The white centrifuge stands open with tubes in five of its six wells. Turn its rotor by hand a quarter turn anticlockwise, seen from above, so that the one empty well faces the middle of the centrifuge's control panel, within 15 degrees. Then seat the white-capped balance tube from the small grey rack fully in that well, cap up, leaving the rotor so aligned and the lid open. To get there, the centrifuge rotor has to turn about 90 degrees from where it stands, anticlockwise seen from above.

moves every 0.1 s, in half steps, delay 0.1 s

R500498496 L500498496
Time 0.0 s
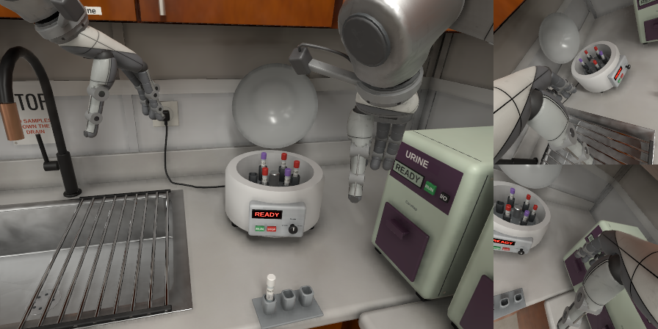C525 R543549351500600500553500585104t509490633i525612635m507613635r489613631e588520269 L452537372500600500447500415104t509510633i525388635m506387635r489387631e359515370

hold
Lr499511501
Lr499545493
Li501500500r500563468
Lr501554444
Lr502525449
hold
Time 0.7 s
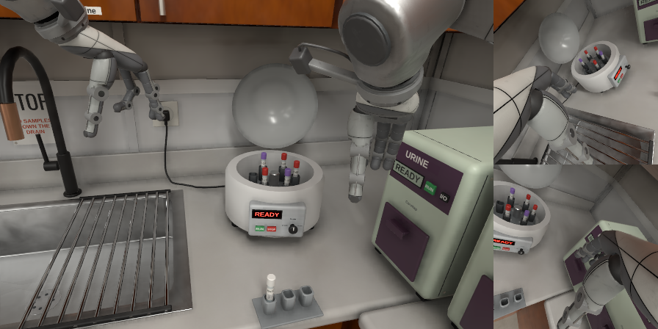C525 R543549351500600500553500585104t509490633i525612635m507613635r489613631e588520269 L452537372500600500447500415104t509510633i526388635m506387635r488451600e359515370

hold
L504502500t500498501i500501500r500500498
L520520512502498500500t501494501i500504501m500504500
L540540523502496500500t501491501i500508501m500507500
L559554535502494498500t502490500i500510500m500510500
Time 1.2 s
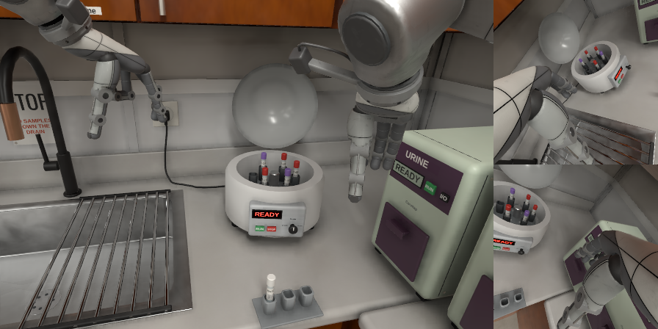C525 R543549351500600500553500585104t509490633i525612635m507613635r489613631e588520269 L454539373500600500447500415104t509509633i526389635m506388635r489456572e360516371

L569564541502492498500t501493500i500511500m500511500
L569570543502492498500i500509500m500511500
L569570543502492498500t500498499i500509500m500511500
L569568543504492498500t501494500i500510500m500511500
L571564545504492498500t501491500i500510500m500511500
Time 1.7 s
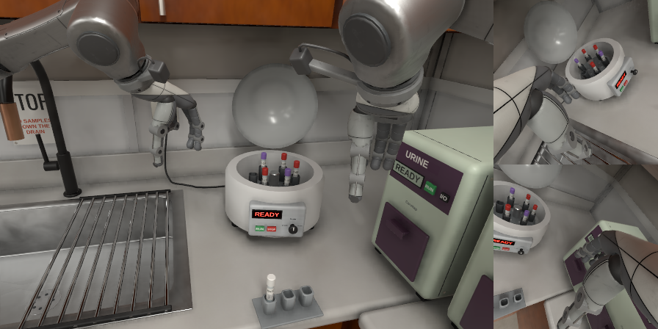C525 R543549352500600500553500585104t509490633i525612635m507613635r489613631e588520269 L471556385501600501453501412077t511498634i526405636m506405635r489456572e376525380

L573558553504492498500t502490500i500510500m500511500
L571550563504492498500t502491500i500510500m500511500
L569538571504490498500t502490500i500506500m500505500
L569524577506490498500t502490500i500506500m500505500
L567512583506488498500t502490500
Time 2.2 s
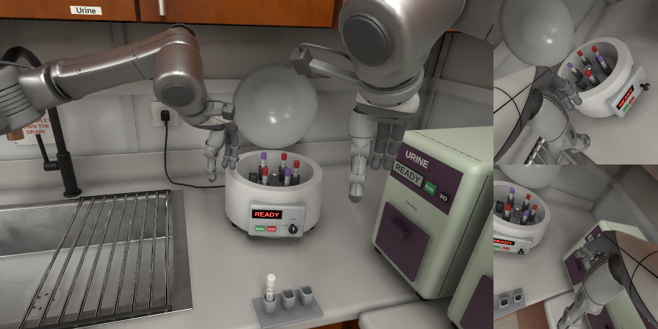C525 R543549352500600500553500585104t509490633i525612635m507613635r489613631e588520269 L491571401501600502460502408048t513484634i526420636m506421635r489456572e393534385

L565506585506488496500t500493499i499507499m500506499r500500498
L563502585506488496500t500501500i500501500m500501500r500500499
L565504585506488498500t500499500
L567508579504486498500t500494499i500502499m500502499
L563512567504484498500t501481496i499509498m500508497r500500497
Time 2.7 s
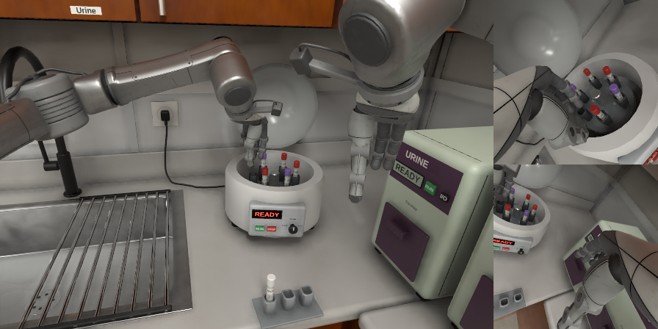C525 R543549351500600500553500585104t509490633i525612635m507613635r489613631e588520269 L511575427501600505471505404036t514476634i525425636m506424635r489456571e419536385

L551512551504486498500t500499500i500499500m500499500r500500501
L537508535504490498500t499505501
L516502518504494498500
hold
hold
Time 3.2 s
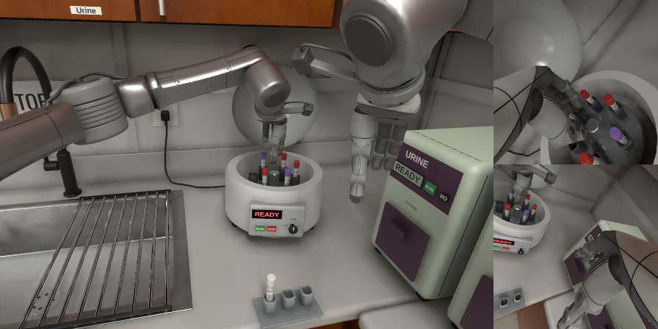C525 R543549351500600500553500585104t509490633i525612635m507613635r489613631e588520269 L521578438501600507480507402033t515474634i525425635m506424635r489456572e431536383

hold
hold
hold
L500496496
hold
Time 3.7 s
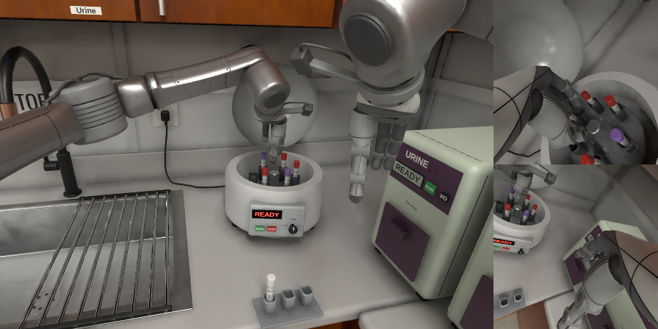C525 R543549351500600500553500585104t509490633i525612635m507613635r489613631e588520269 L521577438501600507480507402034t515474634i525424635m506424635r489456572e431536383

hold
hold
L498520498
L498544498498500500500
L496554498
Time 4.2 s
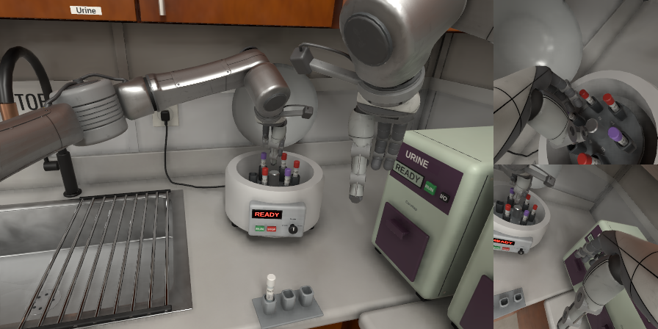C525 R543549351500600500553500585104t509490633i525612635m507613635r489613631e588520269 L521580437501600507480507402034t515474634i525424635m506424635r489456572e431537383

L496552498e504536500
L498542496e506534498
R498498498 L498530496
L498514498
hold
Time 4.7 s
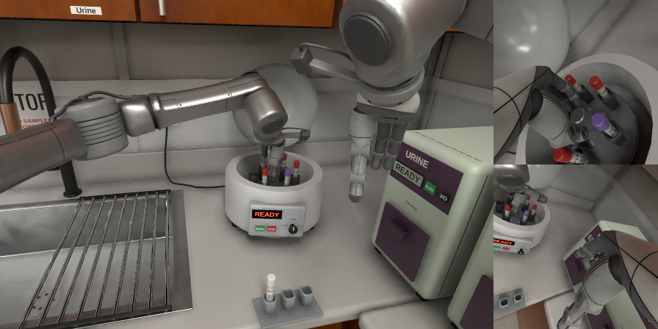C525 R543549351500600500553500585104t509490633i525612635m507613635r489613631e588520269 L521592437501600506480506402034t515474634i525424635m506424635r489456572e430544383

hold
hold
hold
L496498498
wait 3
Lt500497500i500504500m500503500
Lt501495500i500505500m500506500
Li500505500m500504500
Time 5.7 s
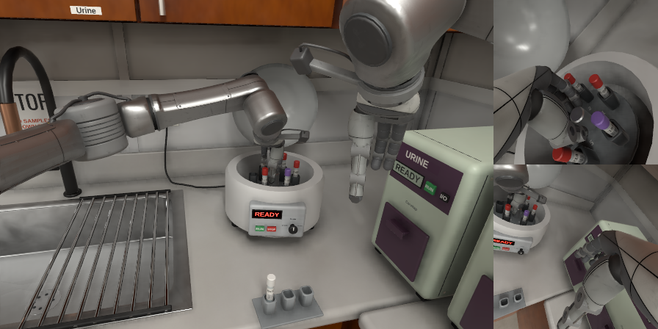C525 R543549351500600500553500585104t509490633i525612635m507613635r489613631e588520269 L521592437501600506480506402031t515473634i525426636m506425635r489456572e430544383

Lt501496500i500505500m500504500
Lt500497500i500501500m500504500
Lt500497500
Lt500497499i500504499m500500499r500500499
Lt500492498i499507498m500502499r500500497
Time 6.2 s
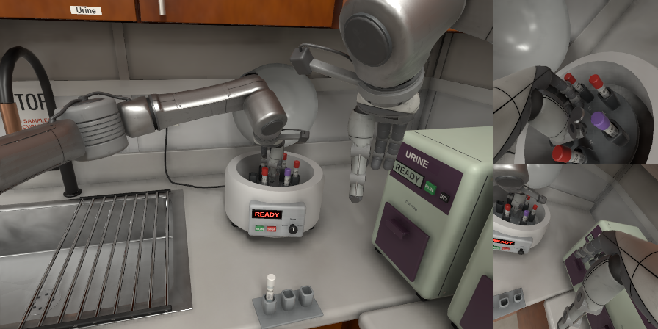C525 R543549352500600500553500585104t509490633i525612635m507613635r489613631e588520269 L521592437501600506480506402021t516468634i526430636m506431635r489456570e430544383

Lt501490497i499508498m500503498
Lt500490497r500500497
L498496496500490500500t501490497i499508498m500504499r500500497
L498496498500472500500t500490497r500500497
L498498498500456500500t500490498r500500497
L500496496500446500500t500490497r500499497
L500498496502446500500t501489497r500499497
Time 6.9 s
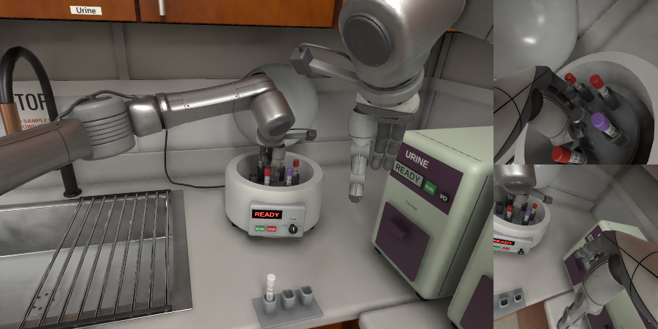C525 R543549351500600500553500585104t509490633i525612635m507613635r489613631e588520269 L521592437500600506504506400020t516468634i526431635m506432634r489456565e439542380

L498498498502456502500t501488497r500499497
L498496496500470502500t501486497i498508498r500499497
Lt501488497
L496498498t501489497i499507498r500499498
Lt500490497i499508498r500499499
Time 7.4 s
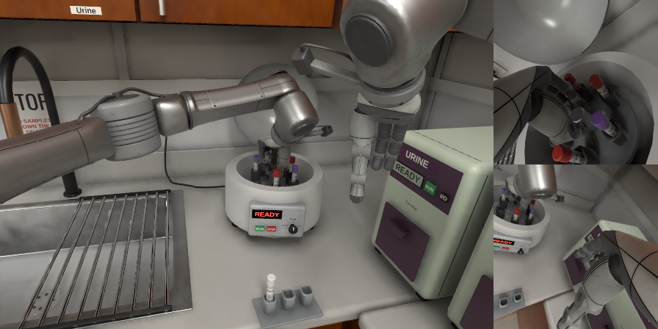C525 R543549351500600500553500585104t509490633i525612635m507613635r489613631e588520269 L521592437498600506533506406020t516467634i526430636m506432635r489455561e448541376

Lt500490497
Lt500489497
Lt500492498i499506498m500502499
Lt500497500i500502500m500501500
Lt500501500i500499500m500499500
hold
Lt500501500i500499500m500499500
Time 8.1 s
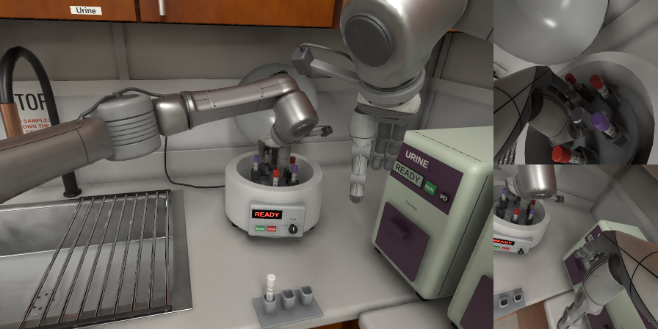C525 R543549351500600500553500585104t509490633i525612635m507613635r489613631e588520269 L521592437498600506532507406023t515470634i526429636m506431635r489454560e448541376

Li500499500m500499500
Lt500503500i500497500m500497500
Lt499505500i500495500m500494500r500501503
Lt499504500i499496500r500501506
Lr500501506
Lr500501506
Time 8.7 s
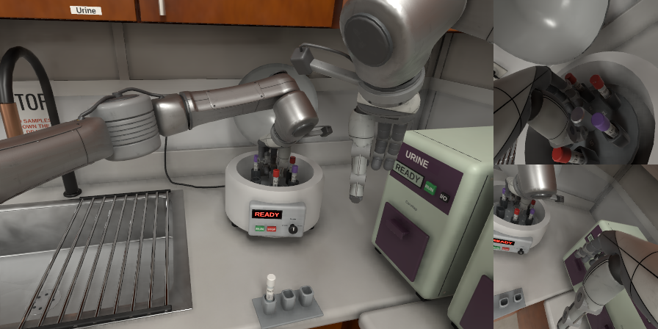C525 R543549351500600500553500585104t509490633i525612635m507613635r489613631e588520269 L521592437498600506532507406034t514474634i526424636m506425635r489455565e448541376

Lr500501505
L498492498m500499501r500501504
L498470498
L498448498
L498434498502502498500r500500501
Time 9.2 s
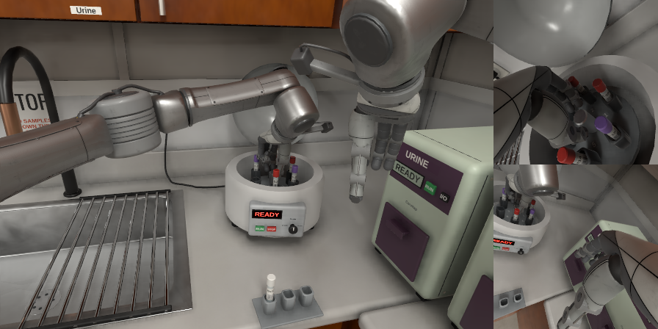C525 R543549352500600500553500585104t509490633i525612635m507613635r489613631e588520269 L521588437497600506532507406034t514475634i525424636m506424636r489456571e448539376

L498434498502508500500
L498452498500528500500
L496476498500546500500e452506523
L494490500500556500500e438518525
L496496500500560498500e442522525
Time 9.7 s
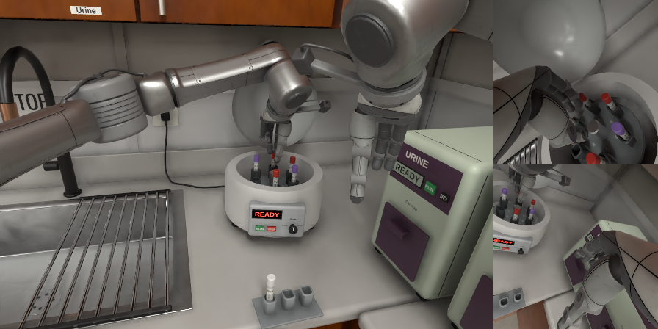C525 R543549351500600500553500585104t509490633i525612635m507613635r489613631e588520269 L521577437499600507508508401035t514475634i525424636m506424636r489456571e441534379

L496498498500560498500
L496502498500560498500
L496506498498558500500
L496516498498552500500
L498536498500534498500
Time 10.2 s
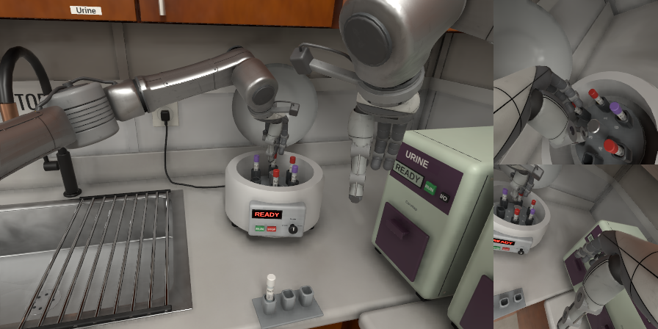C525 R543549351500600500553500585104t509490633i525612635m507613635r489613631e588520269 L521578437503600506451507413035t514475634i525424636m506424636r489456571e424540385

L498554500500514498500
L500552498
L500540496
L498532496
L498524496
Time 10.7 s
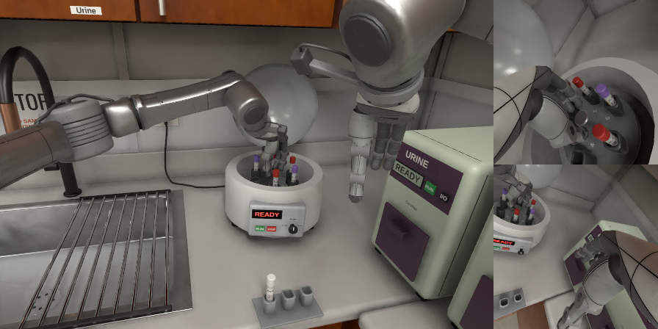C525 R543549352500600500553500585104t509490633i525612635m507613635r489613631e588520269 L521590437504600506446507416035t514475634i525424636m506424636r489456571e422546385

L498514498
hold
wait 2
Lt501496500i500505500m500504500
Lt501495500i500507500m500506500
Lt501495500i500507499m500506499
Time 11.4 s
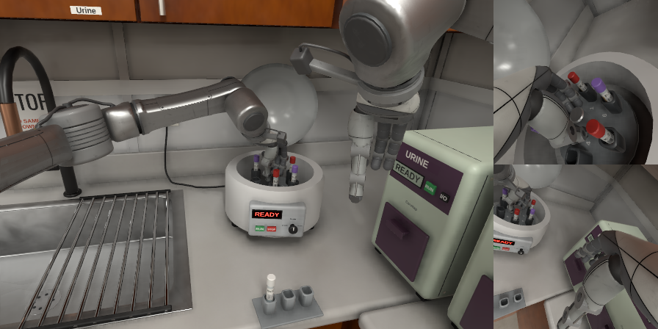C525 R543549351500600500553500585104t509490633i525612635m507613635r489613631e588520269 L521592437504600506446507416033t515474634i525425636m506425636r489456571e422548385

Lt501496500i500505499m500506499
Lt501496500i500502500
Lt500498499i500502499m500501499
L498498496t501491498i499506499m500503499r500500498
Lt501489497i499507498m500504498r500500497
L500498496500492500500t501489497r500500497
L500498496500474500500t501489497i499508498m500506498r500500497
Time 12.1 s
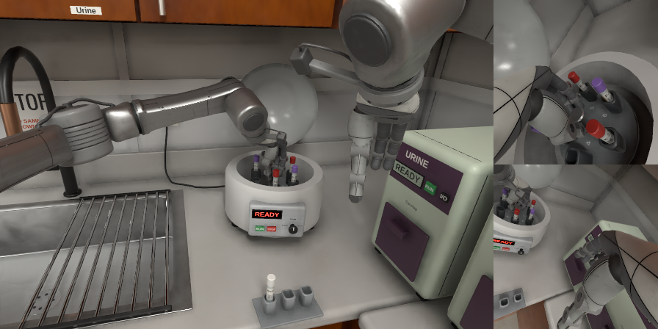C525 R543549352500600500553500585104t509490633i525612635m507613635r489613631e588520269 L521592437504600506446507416021t515468634i526431636m506432635r489456570e422548385

L500498496500456500500t501489497r500500497e540496491
L500498496500446500500t501487496i499509497r500500497
L502498496500440500500t501486496i498510497m500506498r500499497
L502498498502440502500t501484495i498511497r500499497
L500496498502440502500t501483495i498510497r500499497
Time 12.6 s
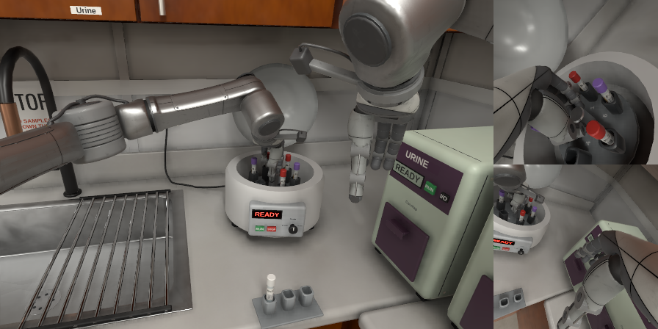C525 R543549351500600500553500585104t509490633i525612635m507613635r489613631e588520269 L521593437502600506488507401020t515468634i526432635m507433634r489455564e434544382

L500496498500438500500t501483495r500499497
L500498498500444500500t501483495
L500498498502454502500t501483495r500499498
L500496498502468502500t501483495
Lt501483495r500499499
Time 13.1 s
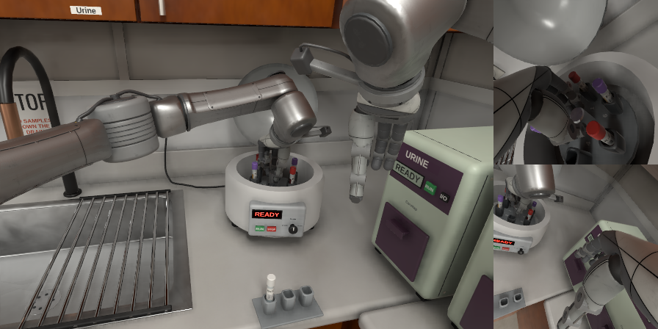C525 R543549351500600500553500585104t509490633i525612635m507613635r489613631e588520269 L521593437498600506536507407020t515468634i526432635m507434635r489454561e451541375

L498498498500496500500t501483495
Lt501483495
Lt501483495
Lt501484496i498508498
Lt500493498i499504499m500502499
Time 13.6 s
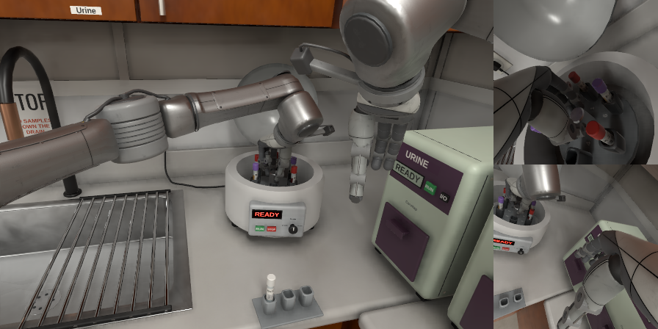C525 R543549351500600500553500585104t509490633i525612635m507613635r489613631e588520269 L521593437497600506540507409020t515468634i526432635m507434635r489453560e452541374

Lt500501500i501500500m500499500
Li501500500
Li500499500m500499500
Lt500501500i499499500m500499500
Lt500501500i499498500m500498500
Lt499505500i500494500m500493500r500501502
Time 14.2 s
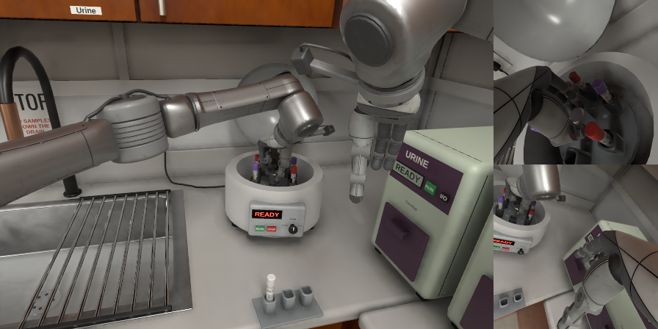C525 R543549351500600500553500585104t509490633i525612635m507613635r489613631e588520269 L521593437497600506540507409025t515471634i526430636m506431635r489453560e452541374

Lm500492500r500502505
Lt500503500m500494500r500501506
L496496496r500501506
L496478498t500499500m500500501r500501506
L498452498
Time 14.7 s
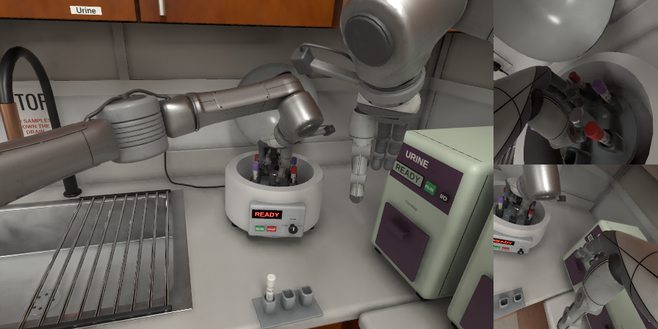C525 R543549351500600500553500585104t509490633i525612635m507613635r489613631e588520269 L521592437497600506540507409035t514475634i526424636m507424635r489455567e452541374

L498432496m500501500r500501503
L496426494
L496436480502508500500
L495458460504518502500
L489478440506528502500
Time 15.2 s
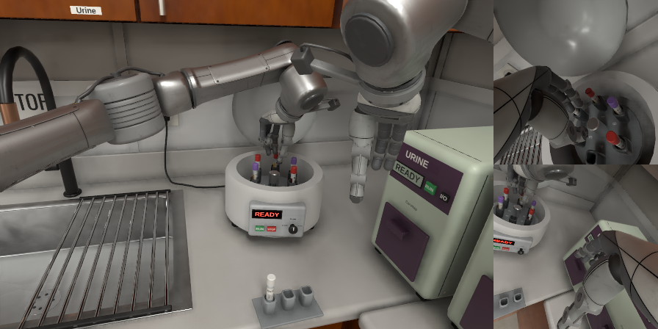C525 R543549351500600500553500585104t509490633i525612635m507613635r489613631e588520269 L521576434497600508536508407034t514474634i526424636m506425635r489456571e450532375

L489490422506536502500
L486494410508540502500
L488496404508542502500
L488498404506542502500
L488500406504542502500
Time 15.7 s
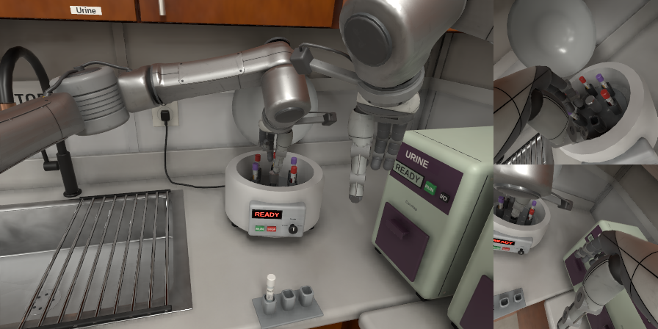C525 R543549351500600500553500585104t509490633i525612635m507613635r489613631e588520269 L519573413500599517502517401034t514474634i526424636m506425635r489456571e433531382

L488506406500544500500
L488514408496544500500
L488518410492544502500
L490522410492544504500
L490522410492544504500
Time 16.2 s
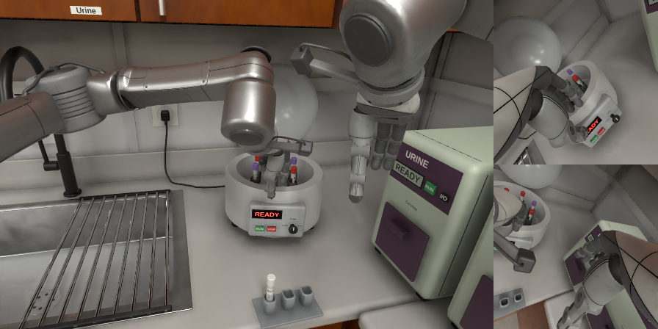C525 R543549351500600500553500585104t509490633i525612635m507613635r489613631e588520269 L517576389506599515462516409034t514474634i526424636m507425635r489456571e421532385

L490524410490544504500
L490524410490542504500
L490524412492542504500
L493530418494540504500
L493538426496534502500
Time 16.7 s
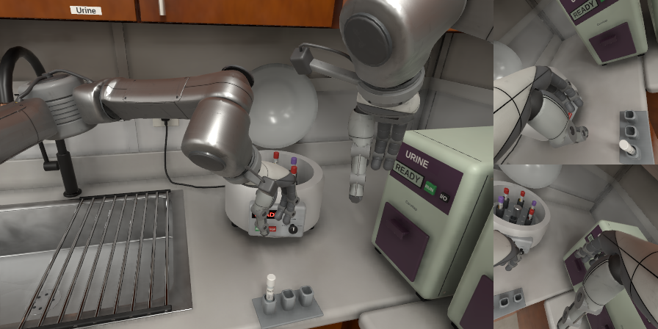C525 R543549351500600500553500585104t509490633i525612635m507613635r489613631e588520269 L514583365506600507430509430034t514474634i526424636m507425635r489456571e417535386

L495540442496524502500
L495534460498514502500
L496522478498506500500
hold
hold
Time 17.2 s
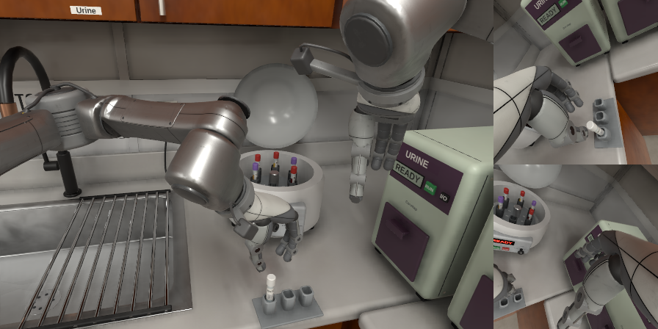C525 R543549351500600500553500585104t509490633i525612635m507613635r489613631e588520269 L513592354505600505419507441034t514474634i526424636m506425635r489456571e418541386

hold
L498516498
L498536498500502500500
L498542498
L498538498
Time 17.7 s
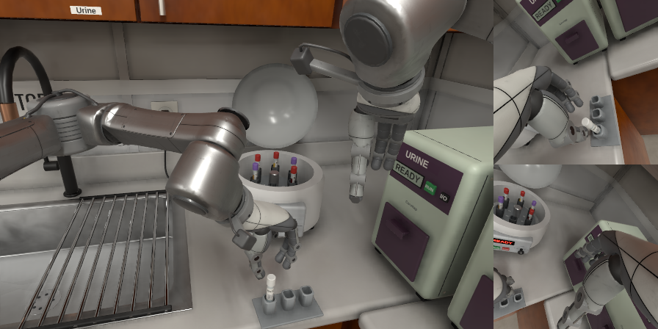C525 R543549351500600500553500585104t509490633i525612635m507613635r489613631e588520269 L513598354505600504419507442034t514474634i526424636m507425635r489456571e417545386

L498530498
L498522498
L498514498
L498504498
hold
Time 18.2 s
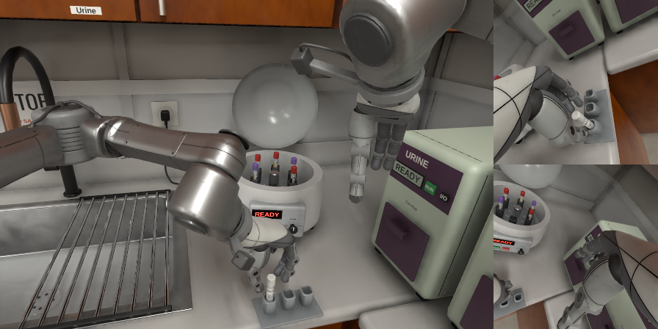C525 R543549351500600500553500585104t509490633i525612635m507613635r489613631e588520269 L513604354505600504419507442034t514474634i526424636m506425635r489456571e417548386

hold
Lt501497500i500505500m500503500
Lt501495500i500507500m500504500
Lm500504500
Lt501496500i499507499m500504500
Lt501496500i499507499m500504500
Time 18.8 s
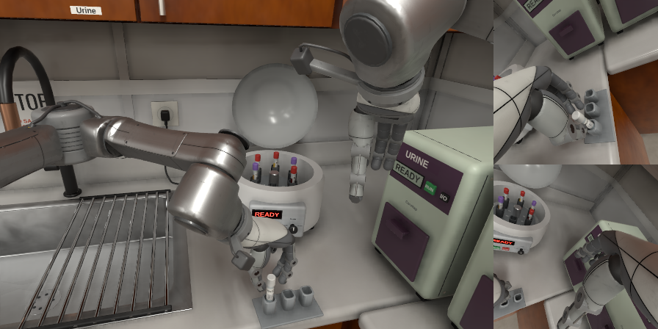C525 R543549351500600500553500585104t509490633i525612635m507613635r489613631e588520269 L513603354506600504419507442023t515469634i526432636m506429635r489456571e417548386

Li500506500m500504500
Lt501496500i500504500m500505500
Lt501496500i500504500m500504500
Lt501496500i500505500m500505500
Lt500498500i500503500m500505500
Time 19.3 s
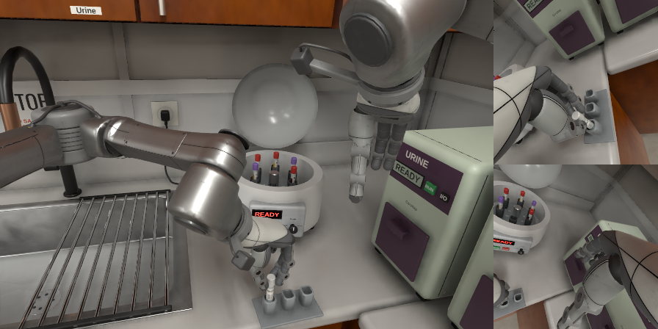C525 R543549351500600500553500585104t509490633i525612635m507613635r489613631e588520269 L513603354506600504419507442012t516465634i526438636m506435635r489456571e417548386

Lt500501500i500499500m500505500
Lt500499500i500501500m501500500
Lt501492498i499505499m500501499
Lt501486496i499508498m500503498r500500497
L498486498t501489497i499506498
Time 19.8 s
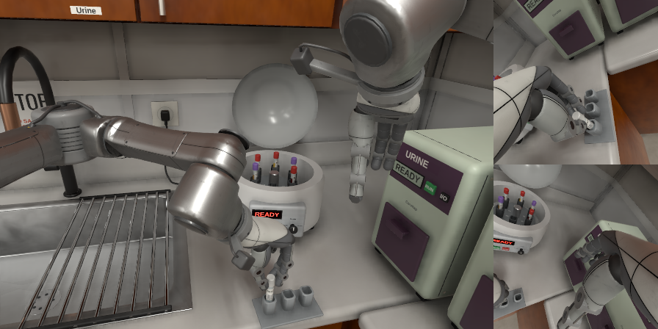C525 R543549351500600500553500585104t509490633i525612635m507613635r489613631e588520269 L513603354506600504419507442008t516464634i526440636m507438635r489456570e417548386

L498462498t501489497i498507498m500505498r500500497
L498442498t501489497i498507497r500500497
L498432500t501489497r500500497
L500430514500494500500t501488496r500499497e498470500
L503436534500486500500t501488496r500499497e494470500
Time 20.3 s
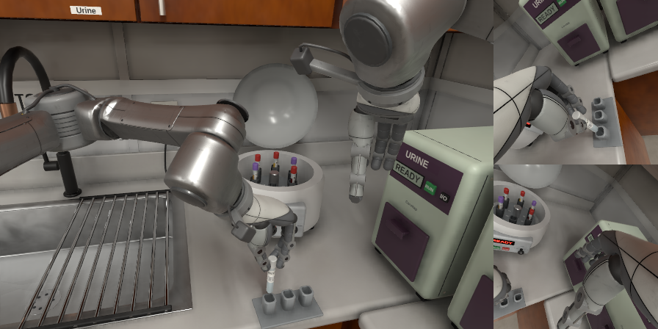C525 R543549351500600500553500585104t509490633i525612635m507613635r489613631e588520269 L513589355506600505420507441008t516463634i526440636m507439635r489456565e417540386

L503446554498480500500t501488496i498508497r500499497e496472498
L505450574500474500500t501488496r500499497
L505452584500468500500t501488496
L506454588500466500500t501487496m499505497r500499498
L508454590502466500500t501486496i497509497m499506497r500499499
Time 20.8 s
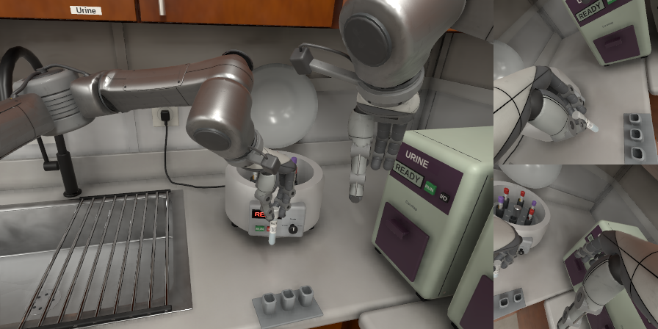C525 R543549352500600500553500585104t509490633i525612635m507613635r489613631e588520269 L515576375504600504438506422007t516463634i526440636m507439635r489454561e416532385

L508454590502468500500t501485495r500499499
L505456586502468500500t501485495
L505462582502468500500t501485495i498510496m500505498
L505474582502468500500t501485495
L507484582502470500500t501485495
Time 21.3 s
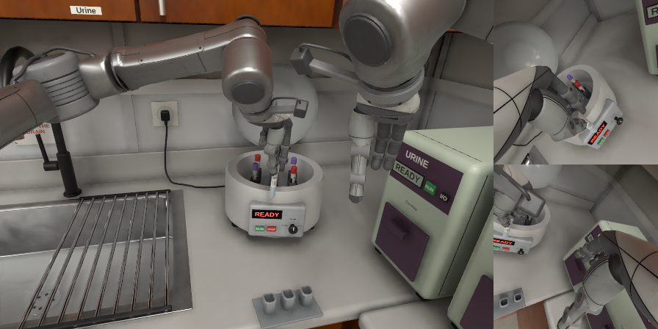C525 R543549351500600500553500585104t509490633i525612635m507613635r489613631e588520269 L517565399502600505464505407007t516462634i526440636m506439635r489453560e420526384

L505492586504468500500t501485495
L505494586504468500500t501485495
L505500576502472500500t501485495
L505512560502476500500t501485495
L503522538504484498500t501485495
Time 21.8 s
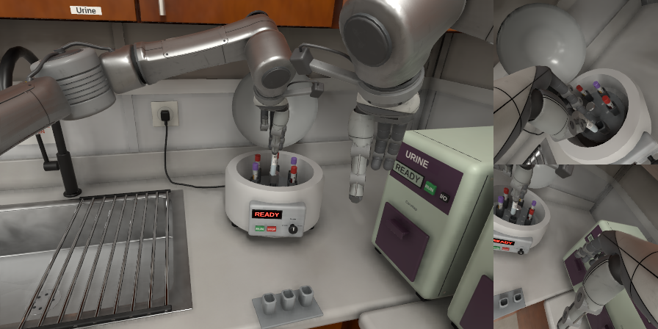C525 R543549352500600500553500585104t509490633i525612635m507613635r489613631e588520269 L519565421500600505490505401007t516462634i526440636m506439635r489453560e429525382

L502530516t501485495
L498528502t501485495
Lt501485495
Lt501485495
L500498498500500500500t501485495
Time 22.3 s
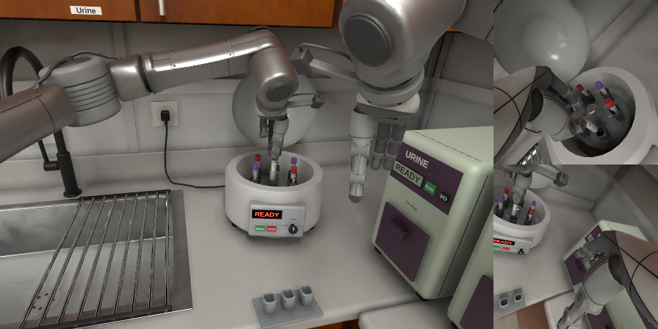C525 R543549351500600500553500585104t509490633i525612635m507613635r489613631e588520269 L519570423501600507493507401007t516462634i526440636m506439635r489453560e429527382

Lt501485495
Lt501485495
Lt501485495
L498502496t501485495
L500504496t501485495
L502506498t500485495e512518500
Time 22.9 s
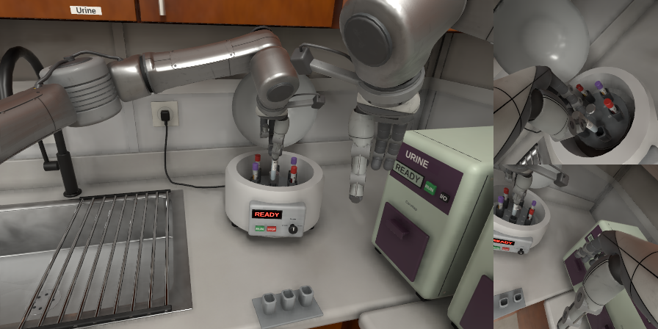C525 R543549351500600500553500585104t509490633i525612635m507613635r489613631e588520269 L519571423501600507493507400007t516462634i526440636m506439635r489453560e430528382

L502506498t500485495e510518500
L498508498t500485495e508510500
L498508498t500485495
L498506496t500485495
L498506496t500485495
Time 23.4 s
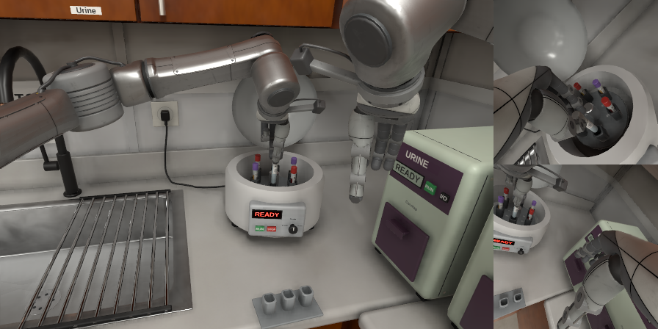C525 R543549351500600500553500585104t509490633i525612635m507613635r489613631e588520269 L520573423501600507493507400007t516462634i526440636m506439635r489453560e430530382

L498508498t500485495
L498508498t500485495
L498508498t500486495
L498508498t500486495
L498508498t500485495
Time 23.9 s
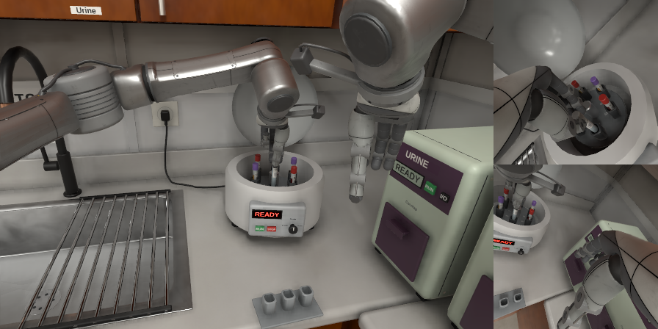C525 R543549351500600500553500585104t509490633i525612635m507613635r489613631e588520269 L520576423501600507493507400007t516462634i526440636m506439635r489453560e430531383

L498508498t500485495m500504498
L498508498t500485495
L498508498t500485495
L498508498t500486495
L496510498t500486495
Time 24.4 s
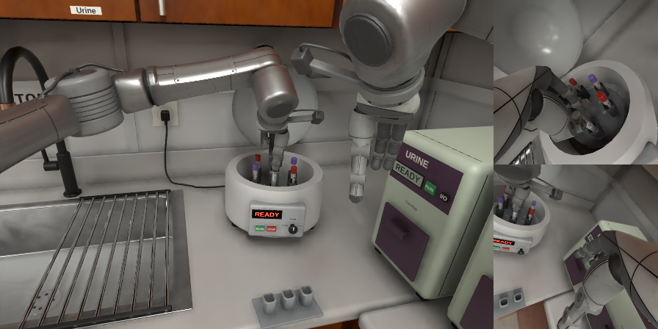C525 R543549351500600500553500585104t509490633i525612635m507613635r489613631e588520269 L520579423501600507493507401007t516462634i526440636m506439635r489453560e430533383

L496510498t500486495
L498508498t500486495
L498506498t500486495
L498508498t500486495
L498508498t500486495
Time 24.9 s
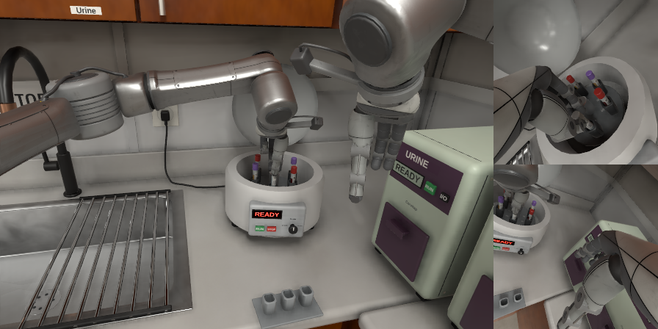C525 R543549351500600500553500585104t509490633i525612635m507613635r489613631e588520269 L520581423501600507493507400007t516463634i526440636m506439635r489453560e430534383

L498508498t500486495
L498508498t500486495
L498508498t500486496
L498508498t500486496
L498508498t500486496
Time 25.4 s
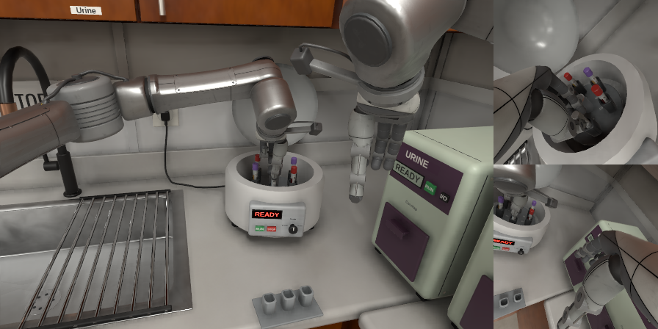C525 R543549351500600500553500585104t509490633i525612635m507613635r489613631e588520269 L520584423501600507493507401007t516463634i526440636m506439634r489453560e430535383

Lt500485496m500504499
L498508500t500485495
Lt499485495i498510496
L498500500t499486495
Lt499486495i497510496
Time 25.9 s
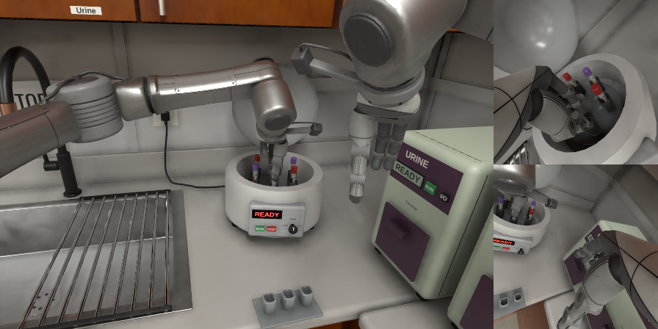C525 R543549351500600500553500585104t509490633i525612635m507613635r489613631e588520269 L520584423501600507493507401006t516462634i527441636m507439635r489453560e430535383

Lt499486496
Lt499486496
Lt499486496
Lt499485495
Lt500493498i499505498m500502499
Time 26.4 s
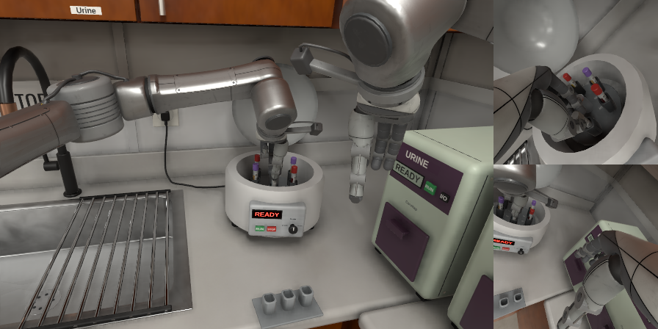C525 R543549351500600500553500585104t509490633i525612635m507613635r489613631e588520269 L520584423501600507493507401007t516463634i526440636m507439635r489453560e430535383

L496500500t500500499i500501500m500501500
Lt500501500i500499500m500499500
hold
Lt500501500i500499500m500498500
Li500499500m500498500
Lt499504500i500495500m500494500r500500501
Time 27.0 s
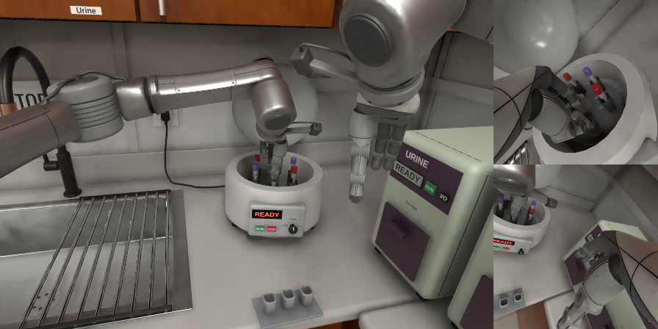C525 R543549351500600500553500585104t509490633i525612635m507613635r489613631e588520269 L520584423501600507493507400012t516465634i526438636m507437635r489453560e430535383

Lt499508500i499488499m500491500r500502505
Lt499507500i500490499m500492500r500503507
Lt499503500r500503507
Li500498500r500501506
hold
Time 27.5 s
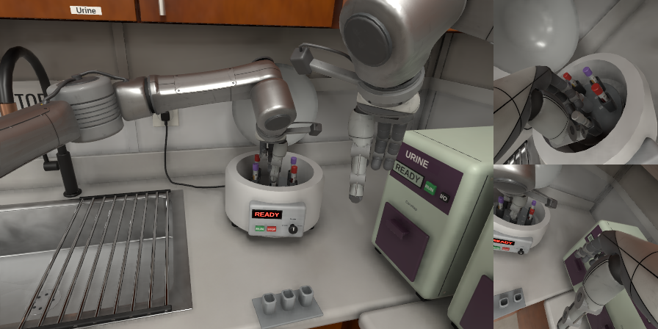C525 R543549351500600500553500585104t509490633i525612635m507613635r489613631e588520269 L520584423501600507493507400028t515472634i526427635m507428635r489457569e430535383

L498484498
L498460498r500500501
L492442490
L480436476
L463448459
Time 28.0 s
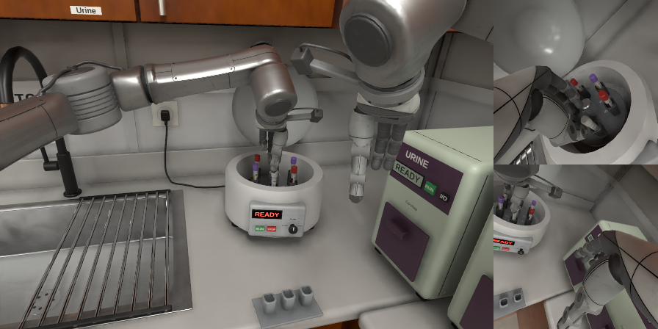C525 R543549352500600500553500585104t509490633i525612635m507613635r489613631e588520269 L519576422501600507493507400028t515472634i526427635m507428635r489457571e429531383

L447466441
L437480429
L433484423
L437486429
L449488443e466498503
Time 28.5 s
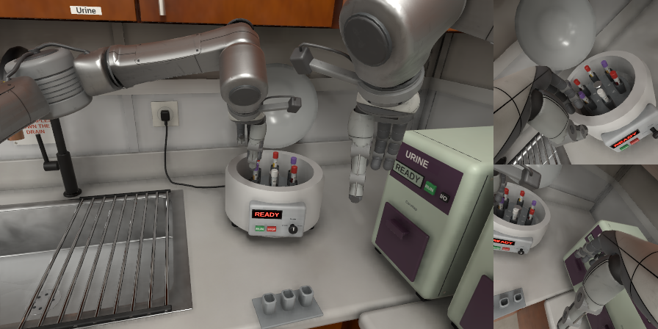C525 R543549351500600500553500585104t509490633i525612635m507613635r489613631e588520269 L504568405502600508493508401028t515472634i526427635m507428635r489457571e416525384

L467492461e482504502
L486498482
L496500494
hold
hold
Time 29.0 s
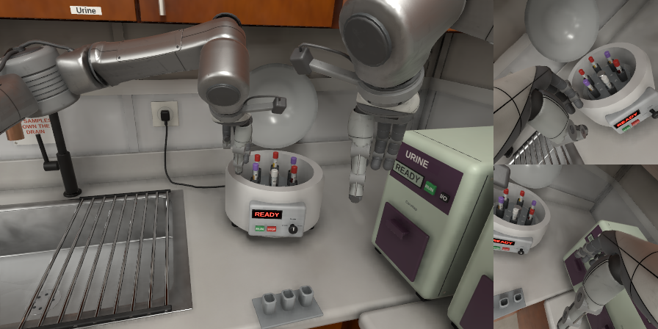C525 R543549352500600500553500585104t509490633i525612635m507613635r489613631e588520269 L498567399501600507493507401028t515472634i526427635m507428635r489457571e410524385

hold
hold
hold
hold
hold
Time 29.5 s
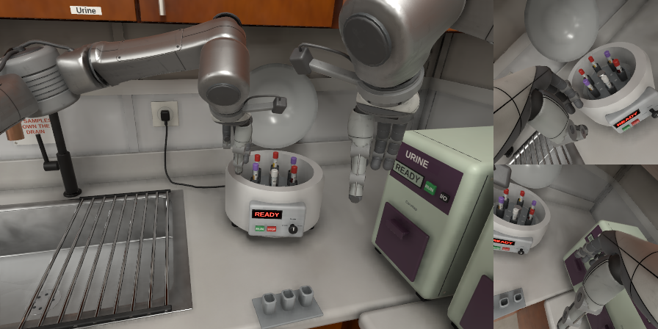C525 R543549352500600500553500585104t509490633i525612635m507613635r489613631e588520269 L498567398501600507493507400028t515472634i526427635m507428635r489457571e410524385

hold
hold
hold
hold
hold
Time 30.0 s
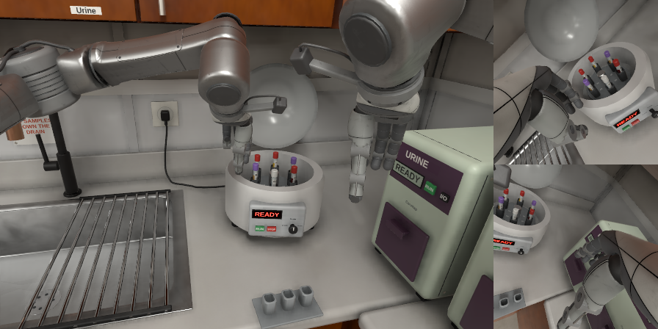C525 R543549352500600500553500585104t509490633i525612635m507613635r489613631e588520269 L498567399501600507493507400028t515472634i526427635m507428635r489457571e410524385

done
